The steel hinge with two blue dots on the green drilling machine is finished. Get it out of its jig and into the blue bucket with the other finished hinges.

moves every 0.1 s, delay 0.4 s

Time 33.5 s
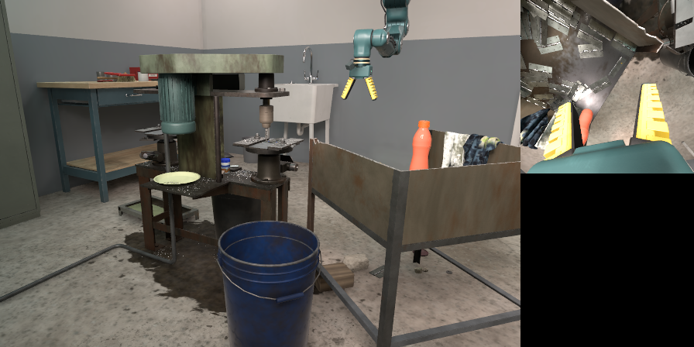C515 R600529626500600500414500551092e648472684

hold
R500503500
R500509500e500509500
R500517500e500517500
R500524500e500521500
R500524500e500521500
R500522500e500521500
R500519500e500520500
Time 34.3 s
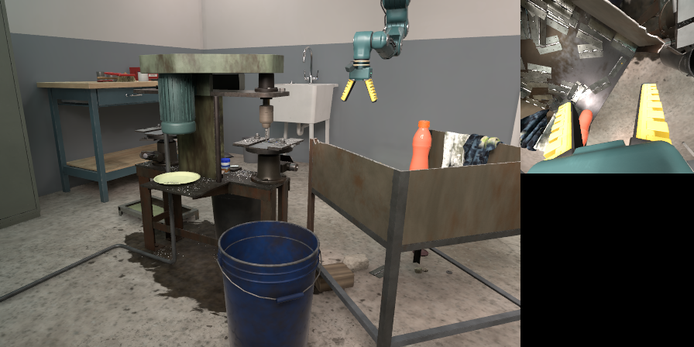C515 R600532626500600500414500551092e648473684

R500517500e500519500
R500512500e500518500
hold
R500501500
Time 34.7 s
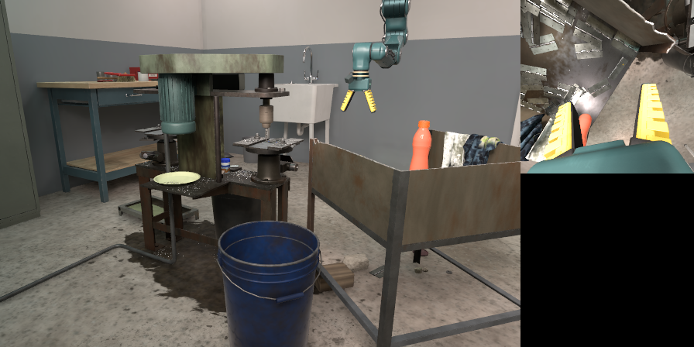C515 R600542626500600500414500552092e648483684

hold
hold
hold
R490502505496506499490
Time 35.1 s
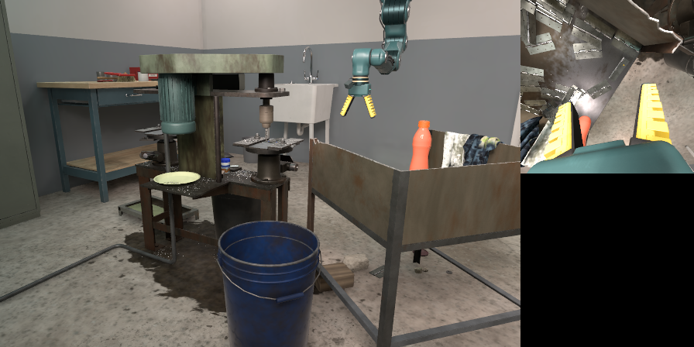C515 R600546626500600500414500552092e648490684

R479504511492513498474
R468506518489519498500
R463507520486523497464
R460507521485525497500
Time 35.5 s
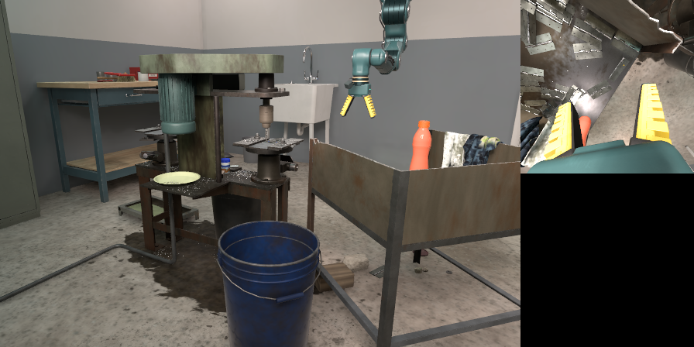C515 R600547626500600499415501552092e648489684

R459506521485525497474
R459507521485525497500
R459507522485525498477
R459507523485525498500
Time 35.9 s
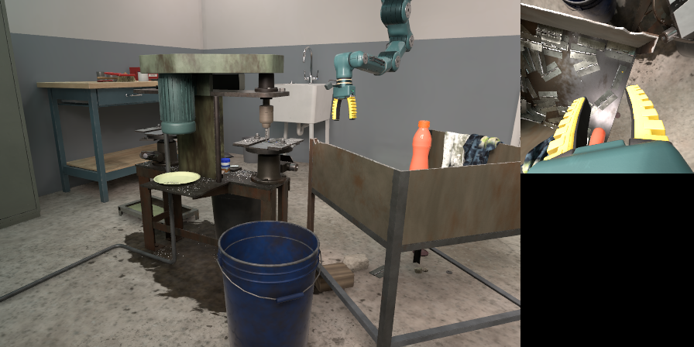C515 R586549634502598481435516574053e647490687

R459507522485525497482
R458507522485525497500
R457507522485525498493
R457507523486525498500
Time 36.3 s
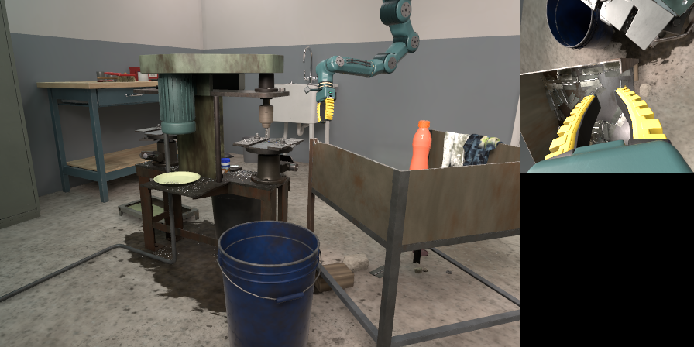C515 R567552644495591459467537587023e643492688

R457507523486525497493
R456507523485525497500
R457507523486524497500
R466506519489519498500
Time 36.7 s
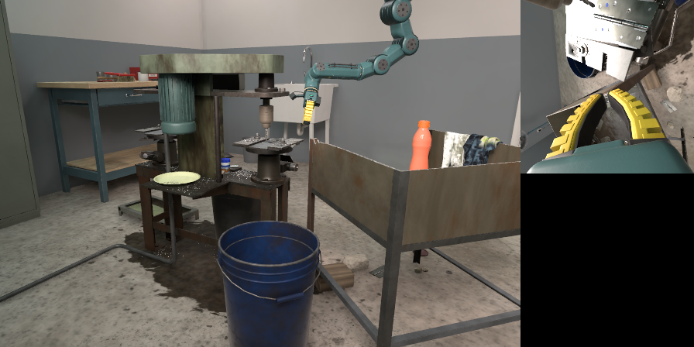C515 R549555654480580444502558581006e636494689

R477504512492514499500
R489502505
R497501501499502500500
hold
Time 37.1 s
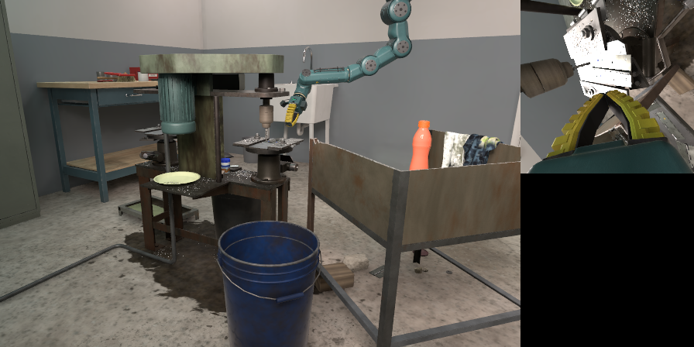C515 R530558664462569438532573561000e625495691

hold
hold
hold
R495506491
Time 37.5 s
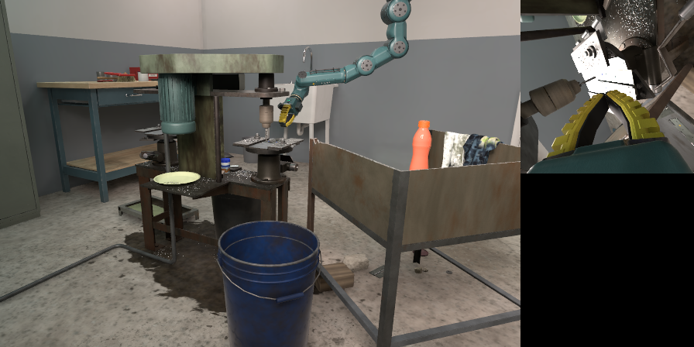C515 R525559666457565438537576554000e621494692

R491512482
R487517477
R487520477
R490519483
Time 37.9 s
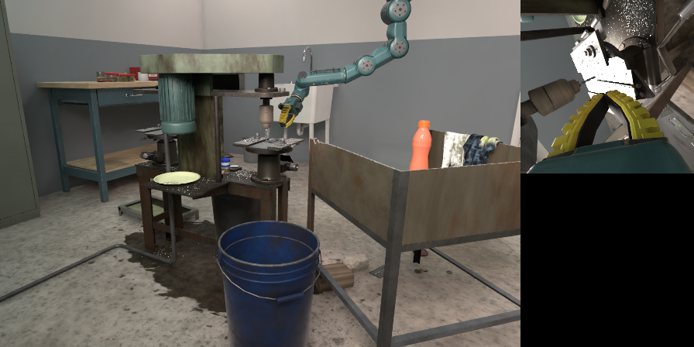C515 R526559666457565438537576554000e621495692

R495515491
R499512498
R501510501
R505507507
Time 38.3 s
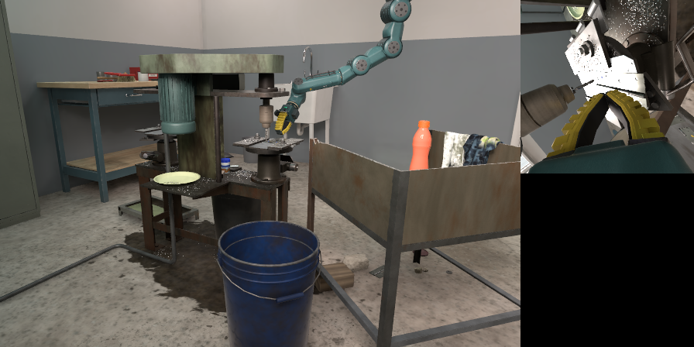C515 R520567656457565437537576554000e614494689

R511507514
R515507519
R516506518
R512499512
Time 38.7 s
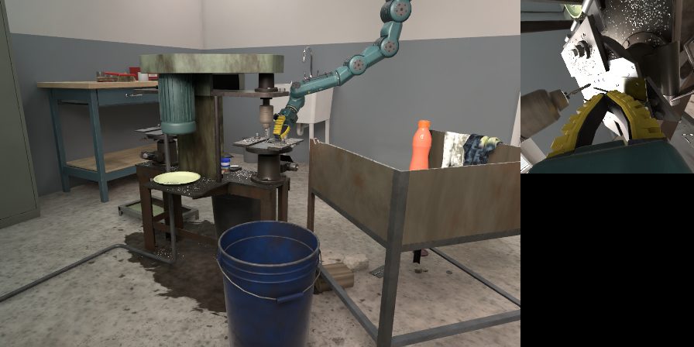C515 R519570655457565437537576554000e610494688

R508490506500500499512
R507484509497500502500
R509485516494500504528
R516493524493500505500
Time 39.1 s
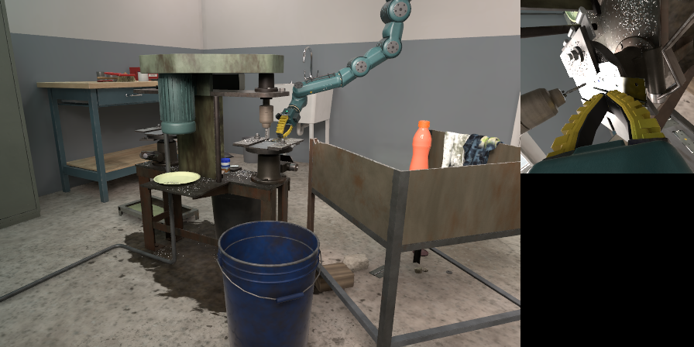C515 R523570662456565438537576554000e614496691

R518499526492500505516e514504512
R516503522493499504500
R511504517496499503500
R506502509498500502500
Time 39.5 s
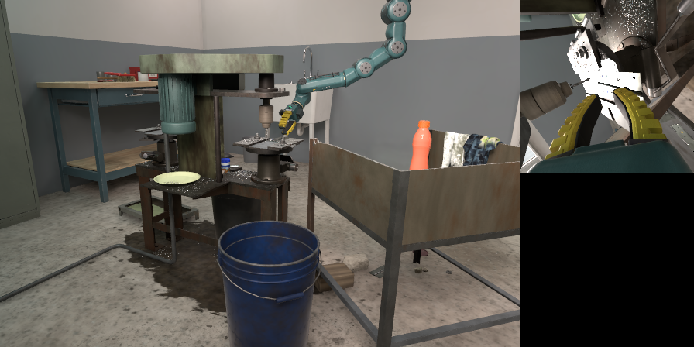C515 R527565667454560434534580549028e621497693

hold
hold
R499500500
hold
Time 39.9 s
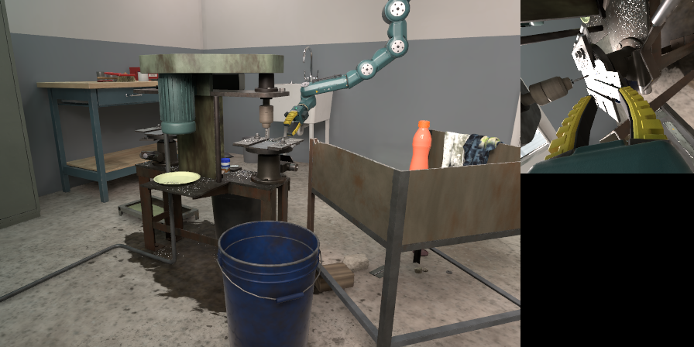C515 R533566676451552430529585543040e625499697

hold
hold
hold
hold
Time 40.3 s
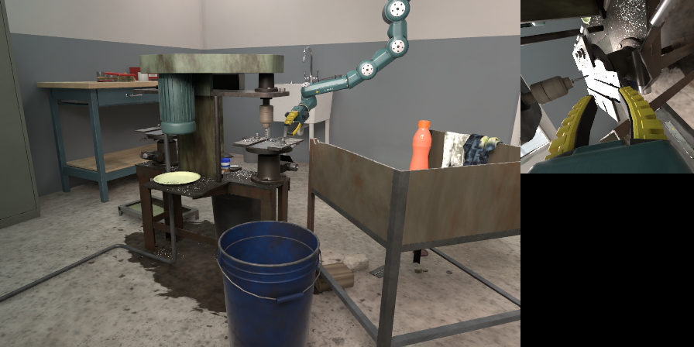C515 R534566676451551430529586542040e626499698

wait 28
R500508501499500500500
R501516502498500501500
R500519500497501502500
R498518496497501502500
R493513490
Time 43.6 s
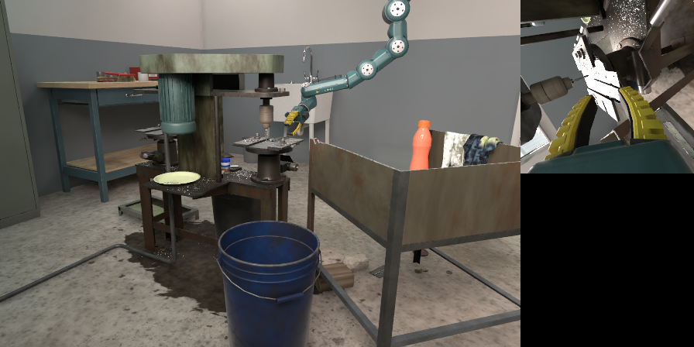C515 R534566676451551430529586542040e626499698

R488506486
R490501486
R494500490500500500460
R497501495
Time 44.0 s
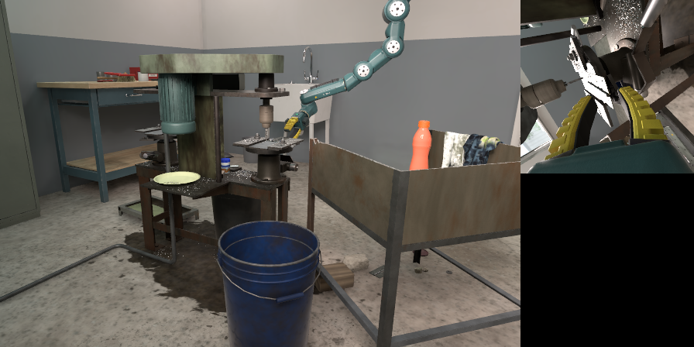C515 R533574676449547428527588539040e621501699

hold
hold
hold
hold
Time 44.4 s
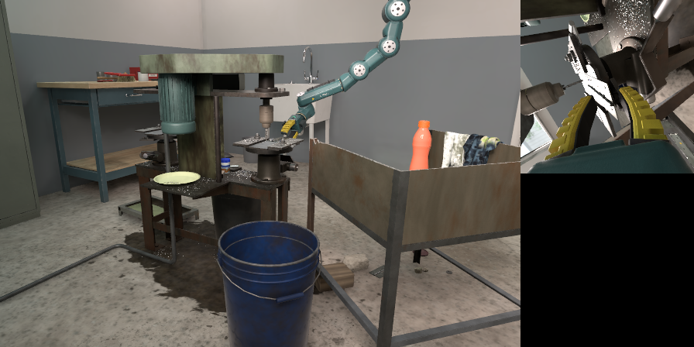C515 R529575670449547428527588538040e616500698

hold
hold
hold
R500500500
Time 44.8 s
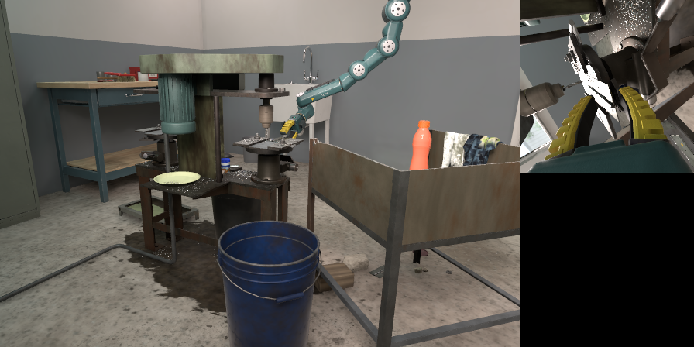C515 R529575670449547428527588538035e616500698

hold
hold
hold
R502492502
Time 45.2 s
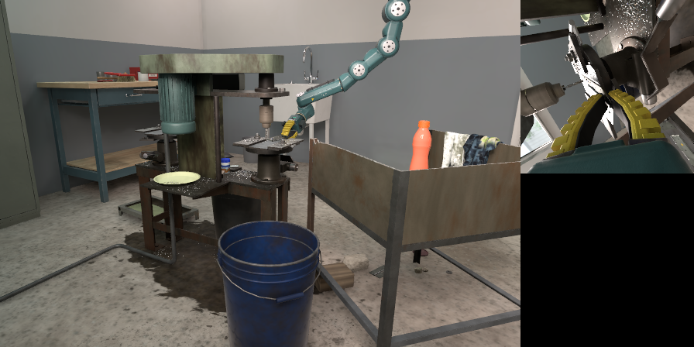C515 R529575670449547428527588538003e616500698

R504481505501501499500
R507469510503503497500
R510461513505506494500
R520462513506509492500
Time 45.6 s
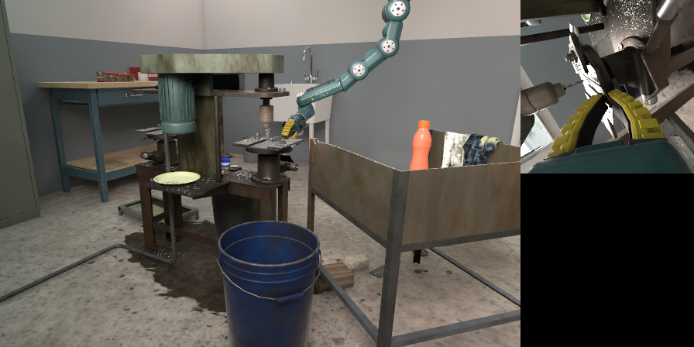C515 R529575670449546427527589538002e616500698

R530468512507510492500
R539475511507510492500
R542479510507510492500
R544482508506510492500
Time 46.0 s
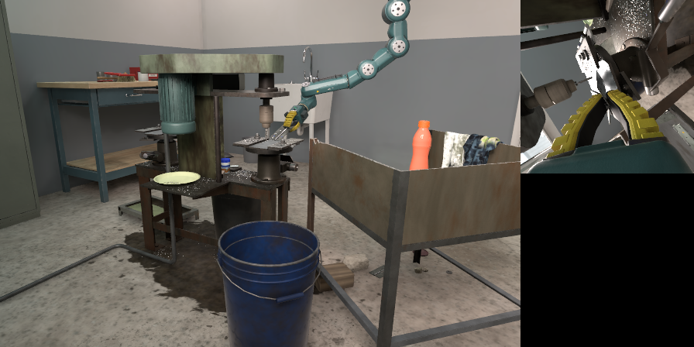C515 R532563674448552432533585540000e628498696

R545483507506510492500
R545484506506509492500e548490502
R545483503506508492500
R545482500506508493500
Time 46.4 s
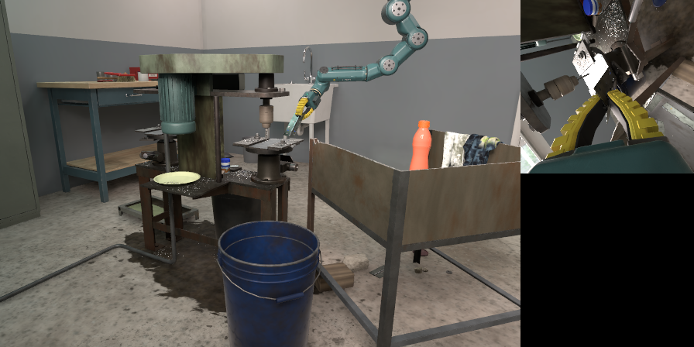C515 R548551679446566448550575543000e651493693

R545480498506508493500
R544480495505507493500
R542480494504506494500
R535484495504505495500
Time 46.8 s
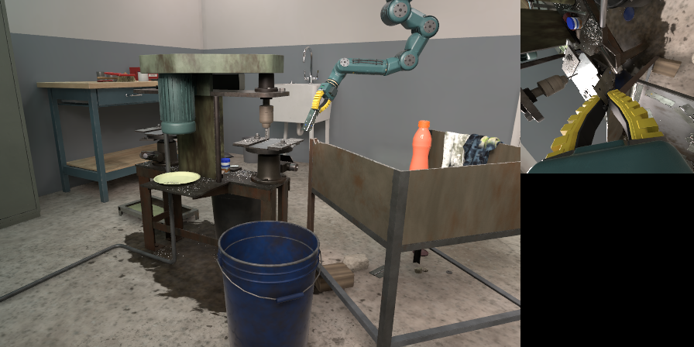C515 R568544682448577462565564541000e672489694

R525489496503504496500
R512494497
hold
hold
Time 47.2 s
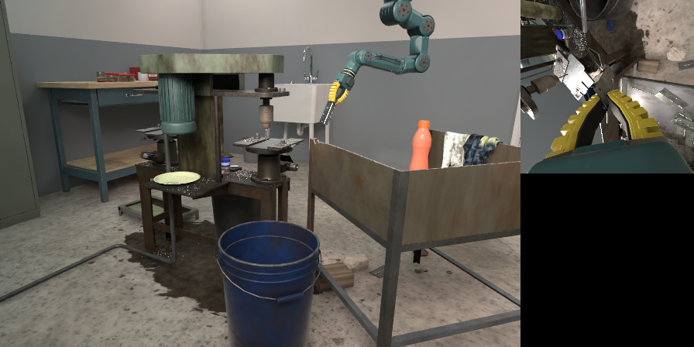C515 R587535681452584475575554538000e689491706

hold
hold
hold
hold
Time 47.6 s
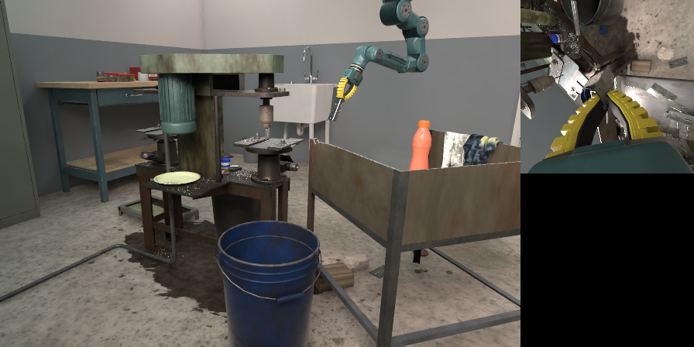C515 R594531680454586479578551537000e691491714

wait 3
B502500498
B506500494
B510500489
B513500485
B517500481
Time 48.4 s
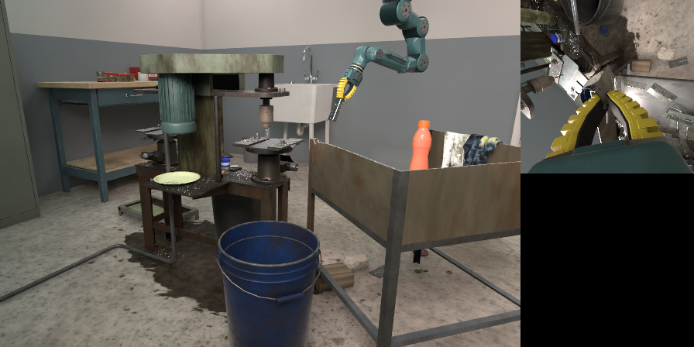C515 R594532679454586478578551537000e691491714

B521501477
B525502473
B529502469
B533502465
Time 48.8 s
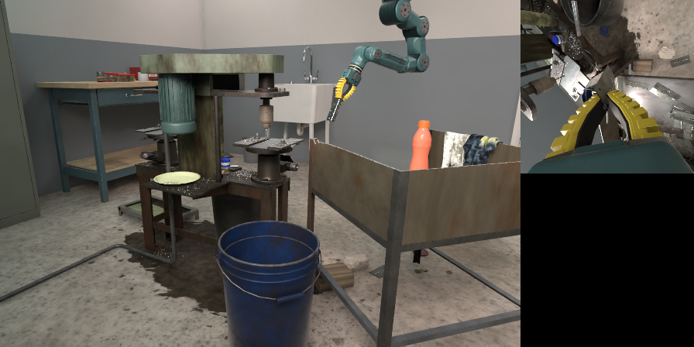C515 R591532678454586480579551534000e690491710

B537504462
B541506458
B545508455
B548510453
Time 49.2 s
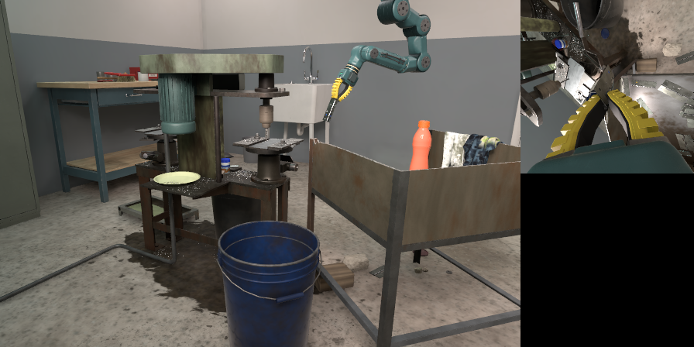C515 R585532674452586484582551528000e686491697

B551512450
B554515447
B557519445
B559523443
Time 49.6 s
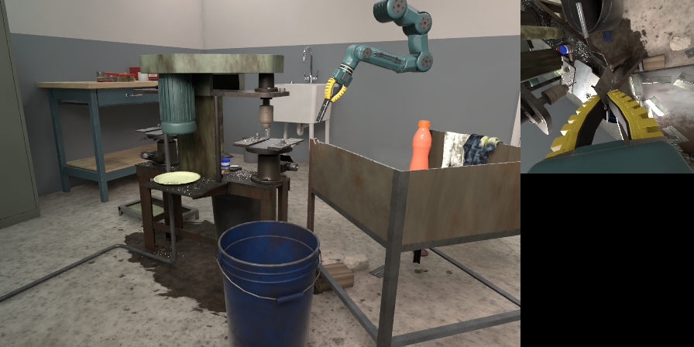C515 R576532666450586490584551517000e679491677

B561526441
B562529440
B562533438
B562537437
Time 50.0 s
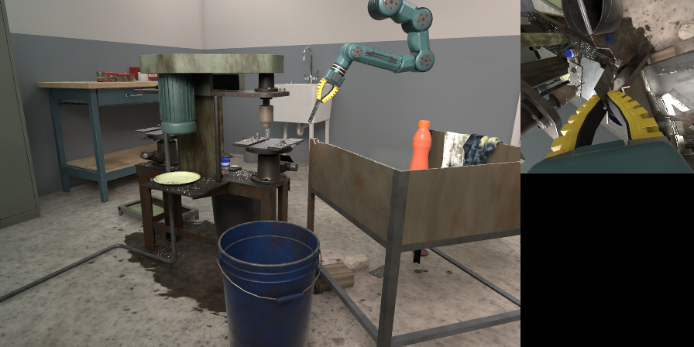C515 R564532654449586498586551504000e667491649

B561540437
B560544437
B557547436
B555549436
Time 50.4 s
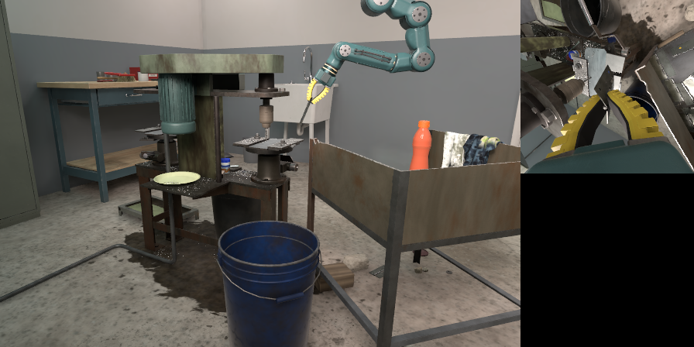C515 R552532639450586507585551488000e652491615

B552551437
B548553438
B545554439
B541554440
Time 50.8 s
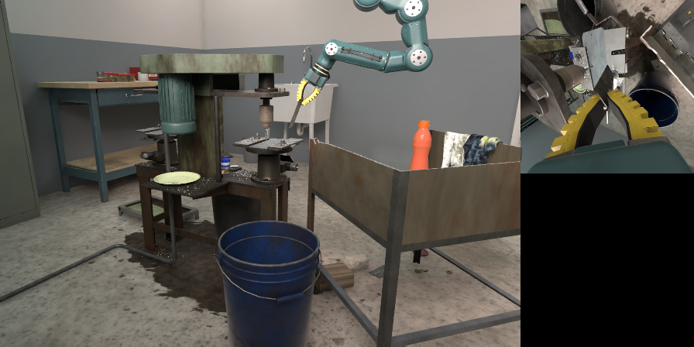C515 R540532622452586516581551471000e634491578

B536554442
B532552444
B529551446
B525549448
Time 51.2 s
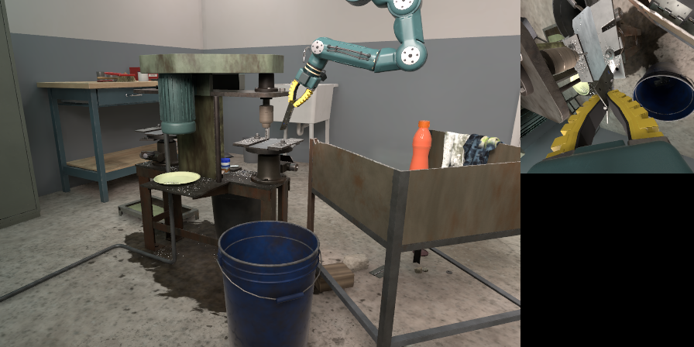C515 R531532604456586525574551456000e614491543

B521547450
B517544453
B515541457
B513537460
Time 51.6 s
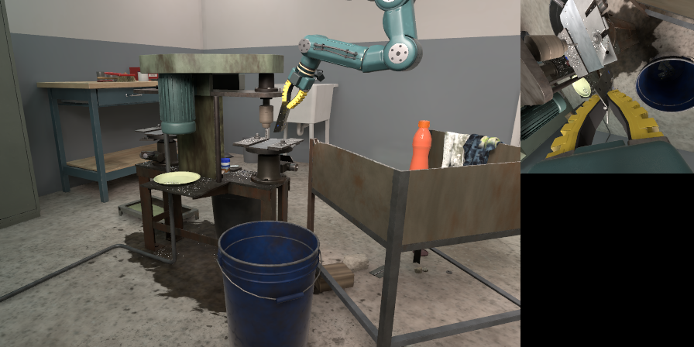C515 R524532587461586533566551444000e596491513

B510534463
B507531467
B506527470
B505523474
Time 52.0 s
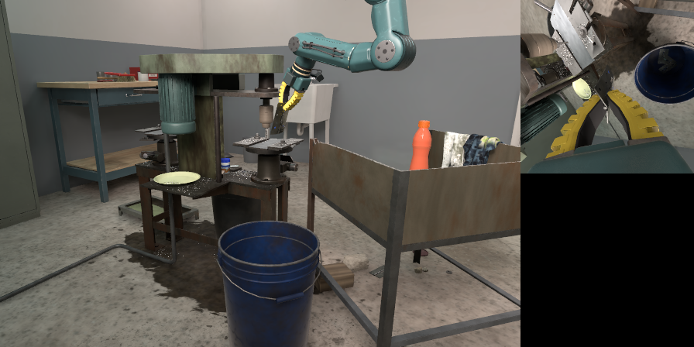C515 R521532573466586538557551435000e581491490

B503519478
B502515483
B502512487
B501508491
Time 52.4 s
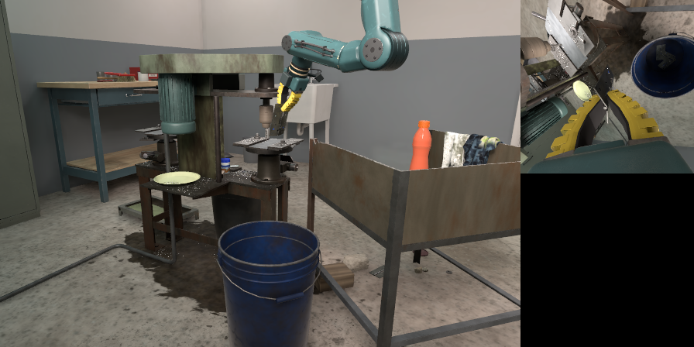C515 R519532564471586541550550430000e570491474

B500504495
hold
hold
hold
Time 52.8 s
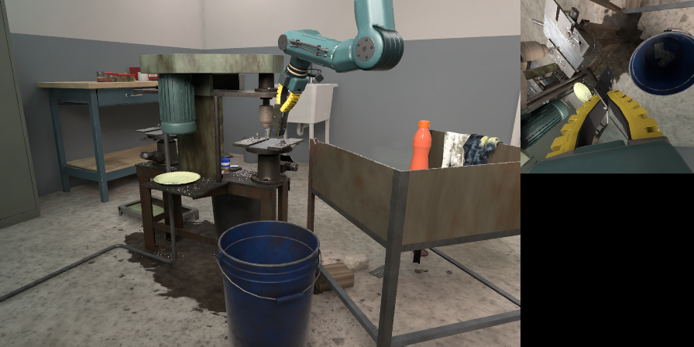C515 R518532559473586543546551427000e565491467

hold
R500500500
R500504500e500504500
R500509500e500509500
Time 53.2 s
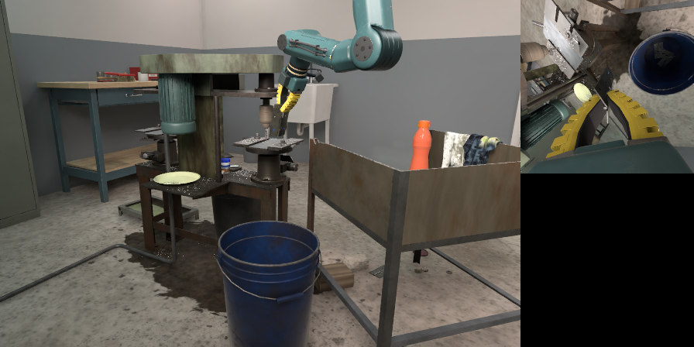C515 R519532558473586543545551427000e564491466

R500513500e500514500
R500516500e500518500
R500520500e500520500
R500525500e500521500
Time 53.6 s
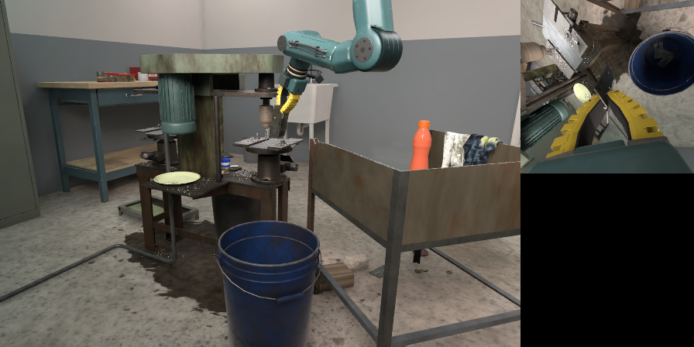C515 R519533558473586543545550427000e564491466

R500526500e500521499
R500522500e500521500
R500521500e500521500
R500521500e500521500
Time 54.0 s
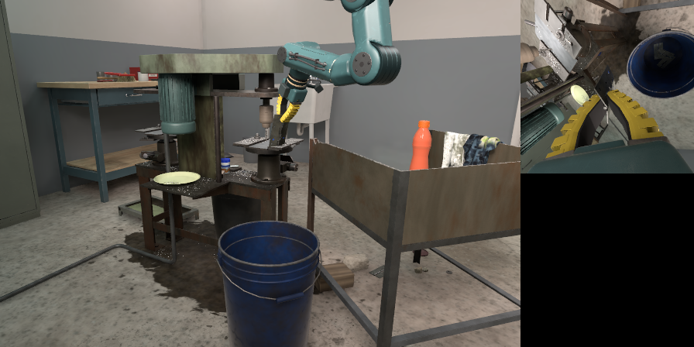C515 R519541558473586543545551427000e564499466

R500521500e500521500
R500519500e500521500
R500519500e500521500
R500520500e500521500
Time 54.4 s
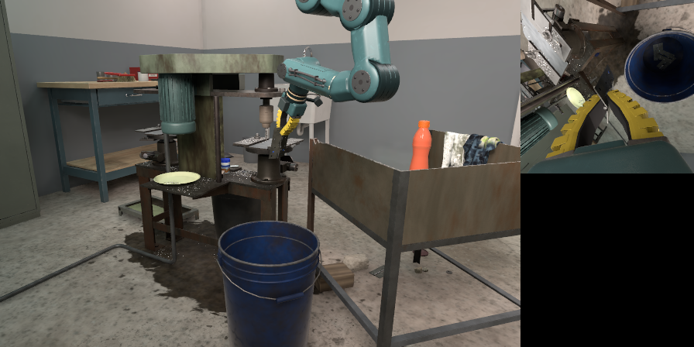C515 R519552558473586543545550427000e564508465

R500521500e500521500
R500520500e500521500
R500520500e500521500
R500521500e500521500
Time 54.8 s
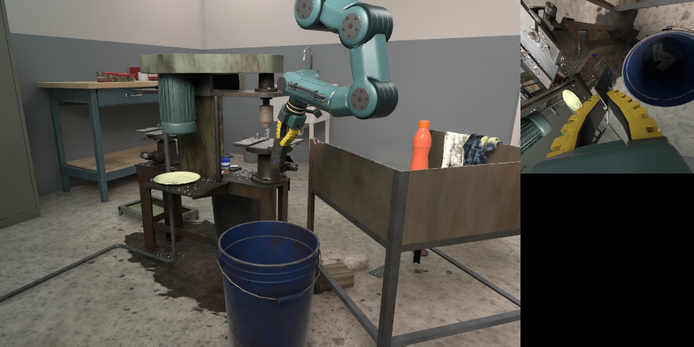C515 R519561558473586543545551427000e564518465

R500521500e500521500
R500520500e500520500
R500519500e500519500
R500518500e500519500
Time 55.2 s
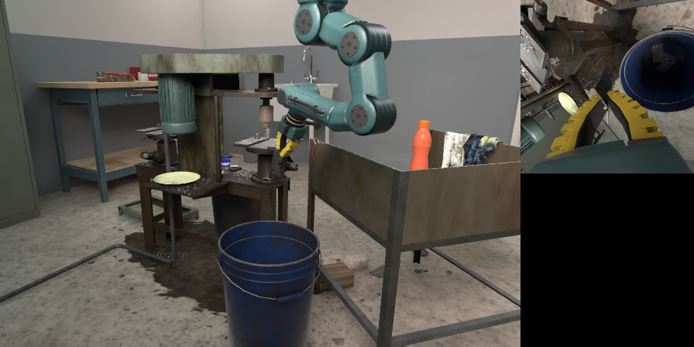C515 R519570558473586543545551427000e564527465

R500518500e500519500
R500518500e500519500
R500519500e500519500
R500519500e500519500
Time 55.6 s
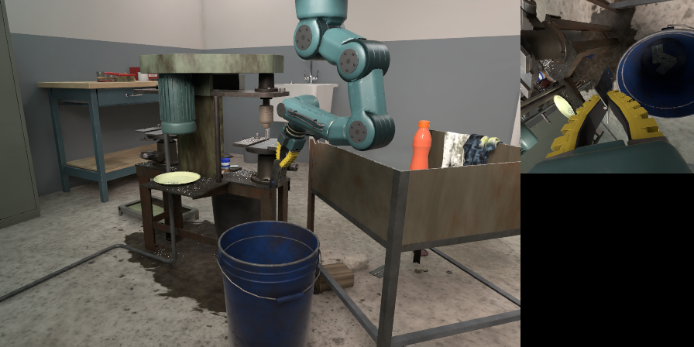C515 R519579558473586543545551427000e564536465

R500517500e500519500
R500513500e500518500
R500508500e500514500
R500504500
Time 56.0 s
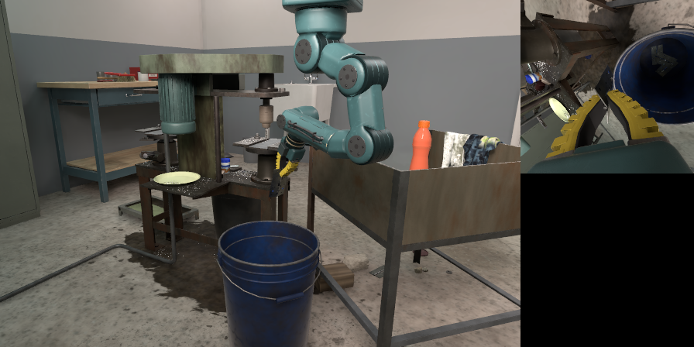C515 R519588558473586543545551427000e564544465

hold
hold
hold
hold
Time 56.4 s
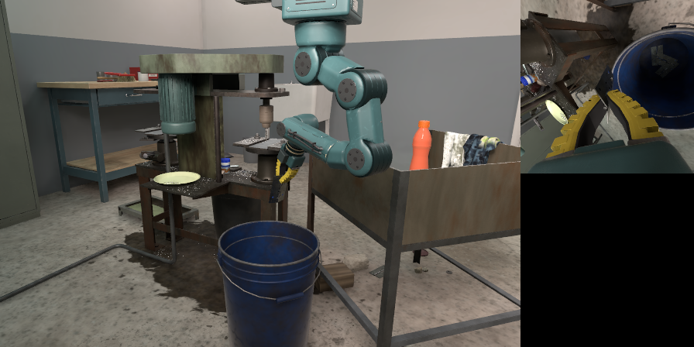C515 R519593558473586543545551427000e564552466

R498512495496500498500e503506505
R496526489492499495500
R495537485490498493500
R494544482488498492500
R493548480486499491500
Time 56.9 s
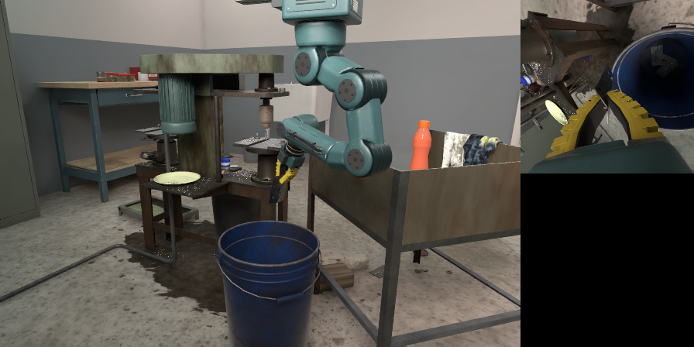C515 R519593558473586543545551427000e564552466

R493548481486499491500
R495548482488499493500
R497548482490499494500
R499549483491499495500
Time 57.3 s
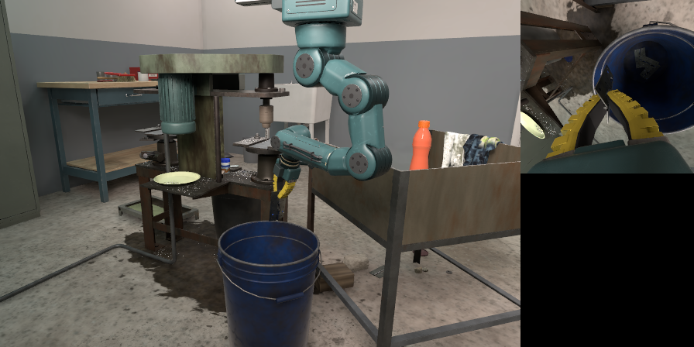C515 R516608552482594529551534421000e567556472

R500549486493499496500
R501549487495499497500
R503549488496499497500
R505549489497500498500
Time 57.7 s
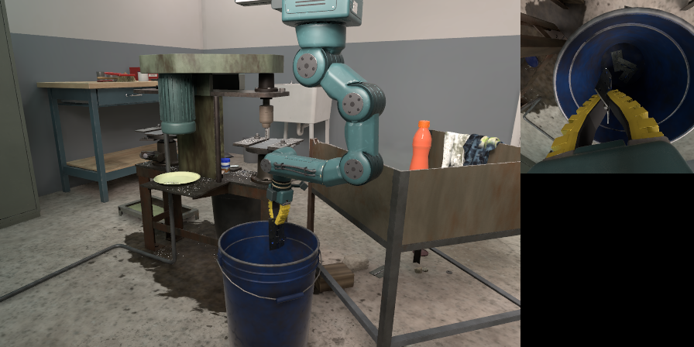C515 R514630544493599511555513417000e565562480

R506549490
R507549490
R507549491
R506549492
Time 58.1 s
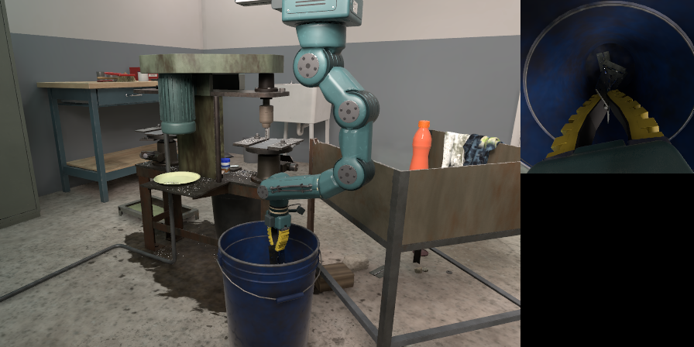C515 R515652538499600502557502418000e561567485

R505549493
R505550493
R505548494
R503536497
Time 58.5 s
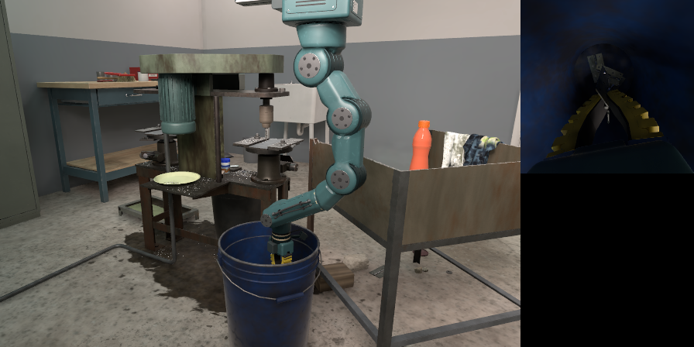C515 R518675534500600500556500417000e557571489

R501523500
R500511500
hold
hold
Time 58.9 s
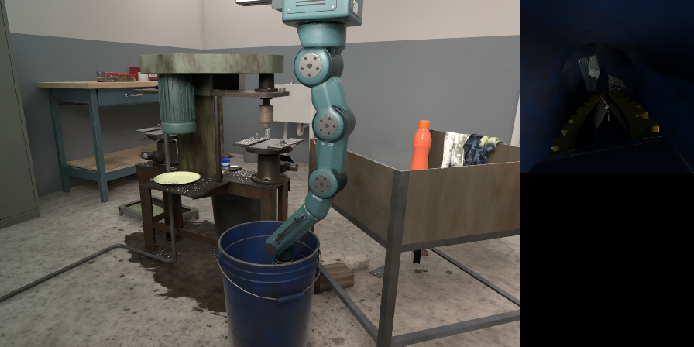C515 R520697531500600501556501417000e545576498

hold
hold
R500500501500500500535
hold
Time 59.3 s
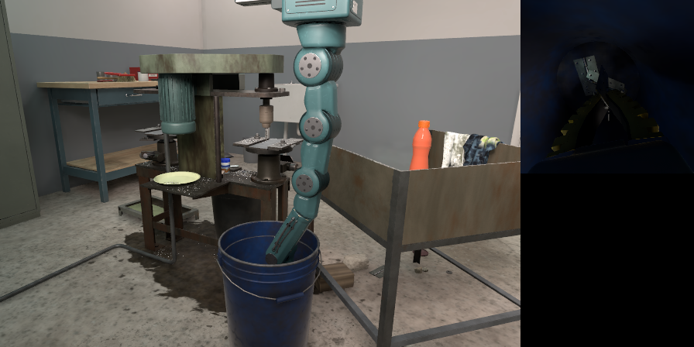C515 R520703531500600501556501417000e536577503

hold
hold
hold
hold
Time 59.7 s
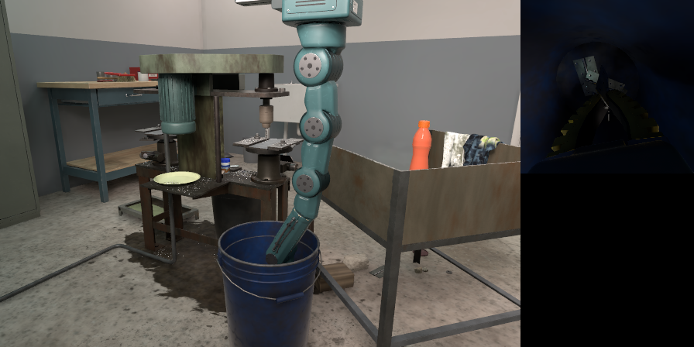C515 R520703531500600501556501417001e536577503

R500496500
R500481500
R501466499
R502454498
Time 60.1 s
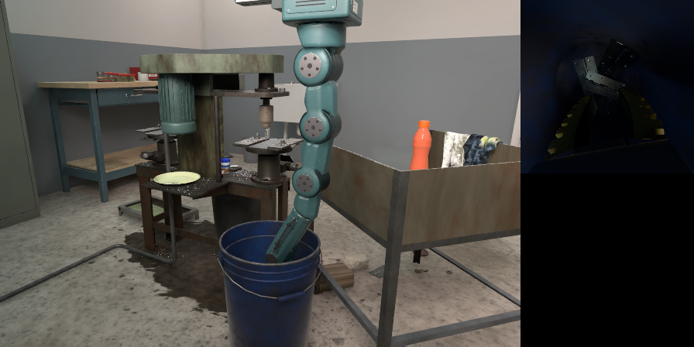C515 R520703531500600501556501417042e536577503

R500447499
R499445501
R500446500
R500446499
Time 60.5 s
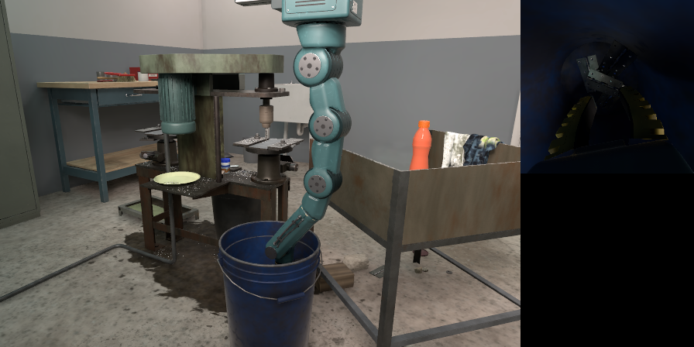C515 R520695531500600501556501417042e547576497

R500446500
R500446500
R500446500
R500446500
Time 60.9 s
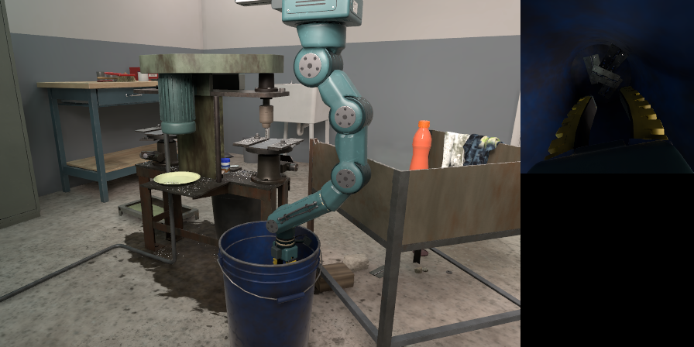C515 R520672531499600501556501417042e562569487

R500445500
R500445500
R500449500499500499540
R500457500499500499540
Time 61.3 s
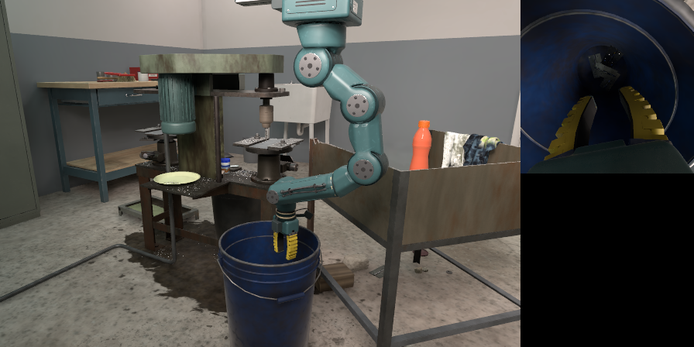C515 R520648530499600501556501417042e571561482

R500468500499500500540
R500484499500500500540
R500496499500500500529
hold
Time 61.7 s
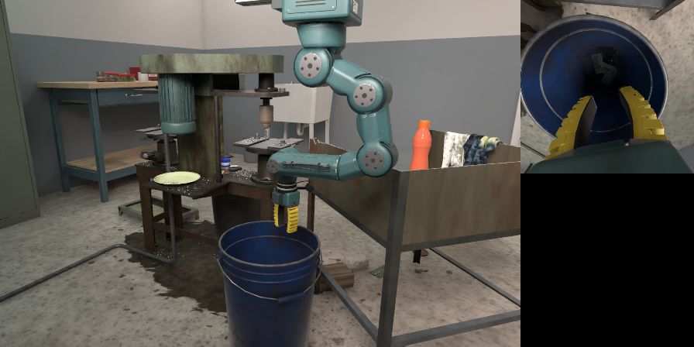C515 R520624530499600501556501417042e575555480

Re498521501
hold
hold
Re499521501
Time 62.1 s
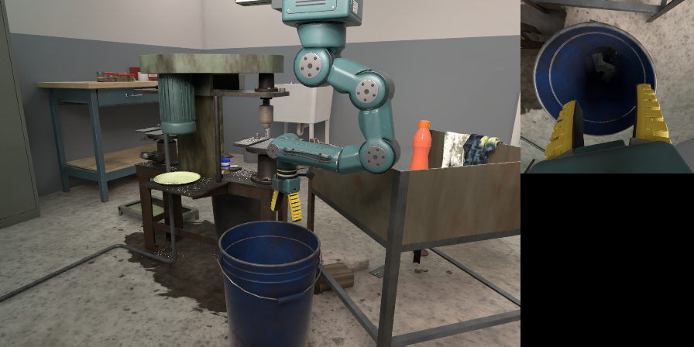C515 R520615530499600501557501418090e576553479

hold
hold
hold
hold
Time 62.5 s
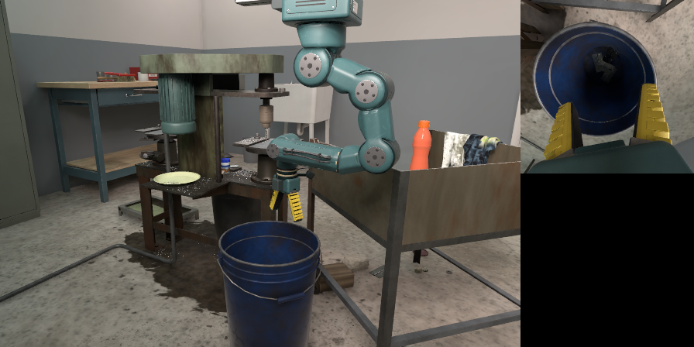C515 R520615530499600501556501417092e576553479

hold
hold
hold
hold
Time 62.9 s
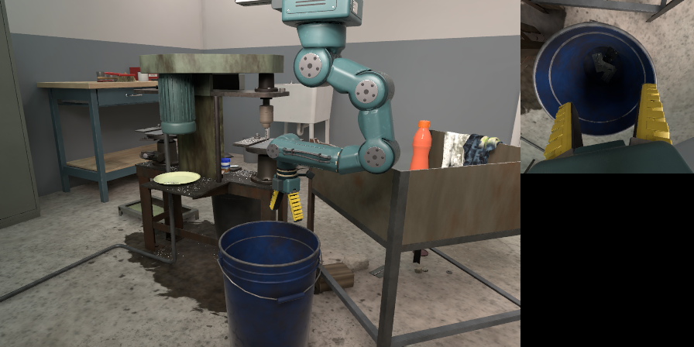C515 R520615530499600501556501417092e576553479

hold
hold
hold
hold
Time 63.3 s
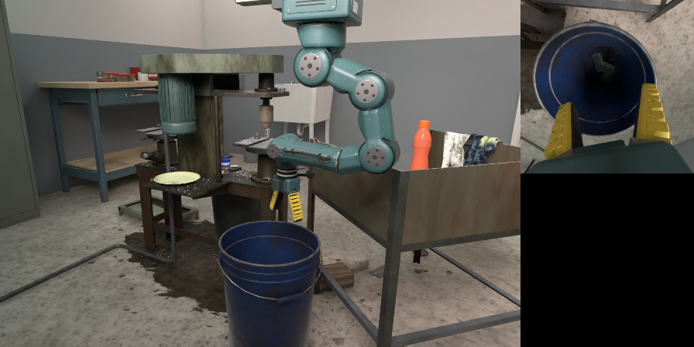C515 R520615530499600501556501417092e576553479

hold
hold
hold
hold
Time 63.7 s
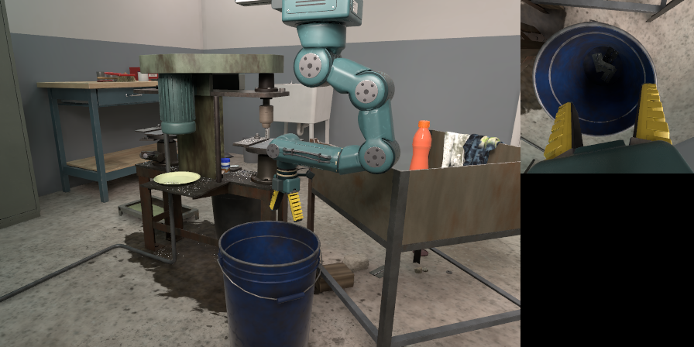C515 R520615530499600501556501417092e576553479

hold
hold
hold
hold
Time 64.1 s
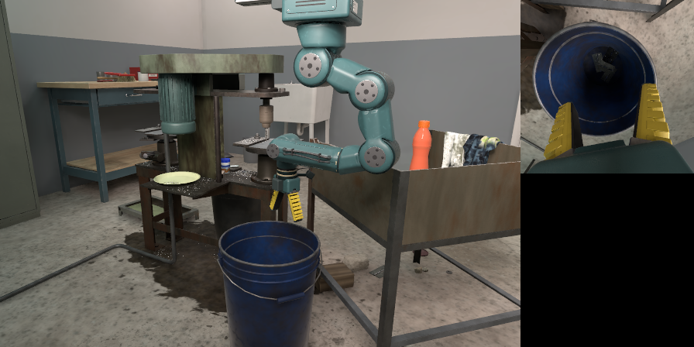C515 R520615530499600501556501417092e576553479

done
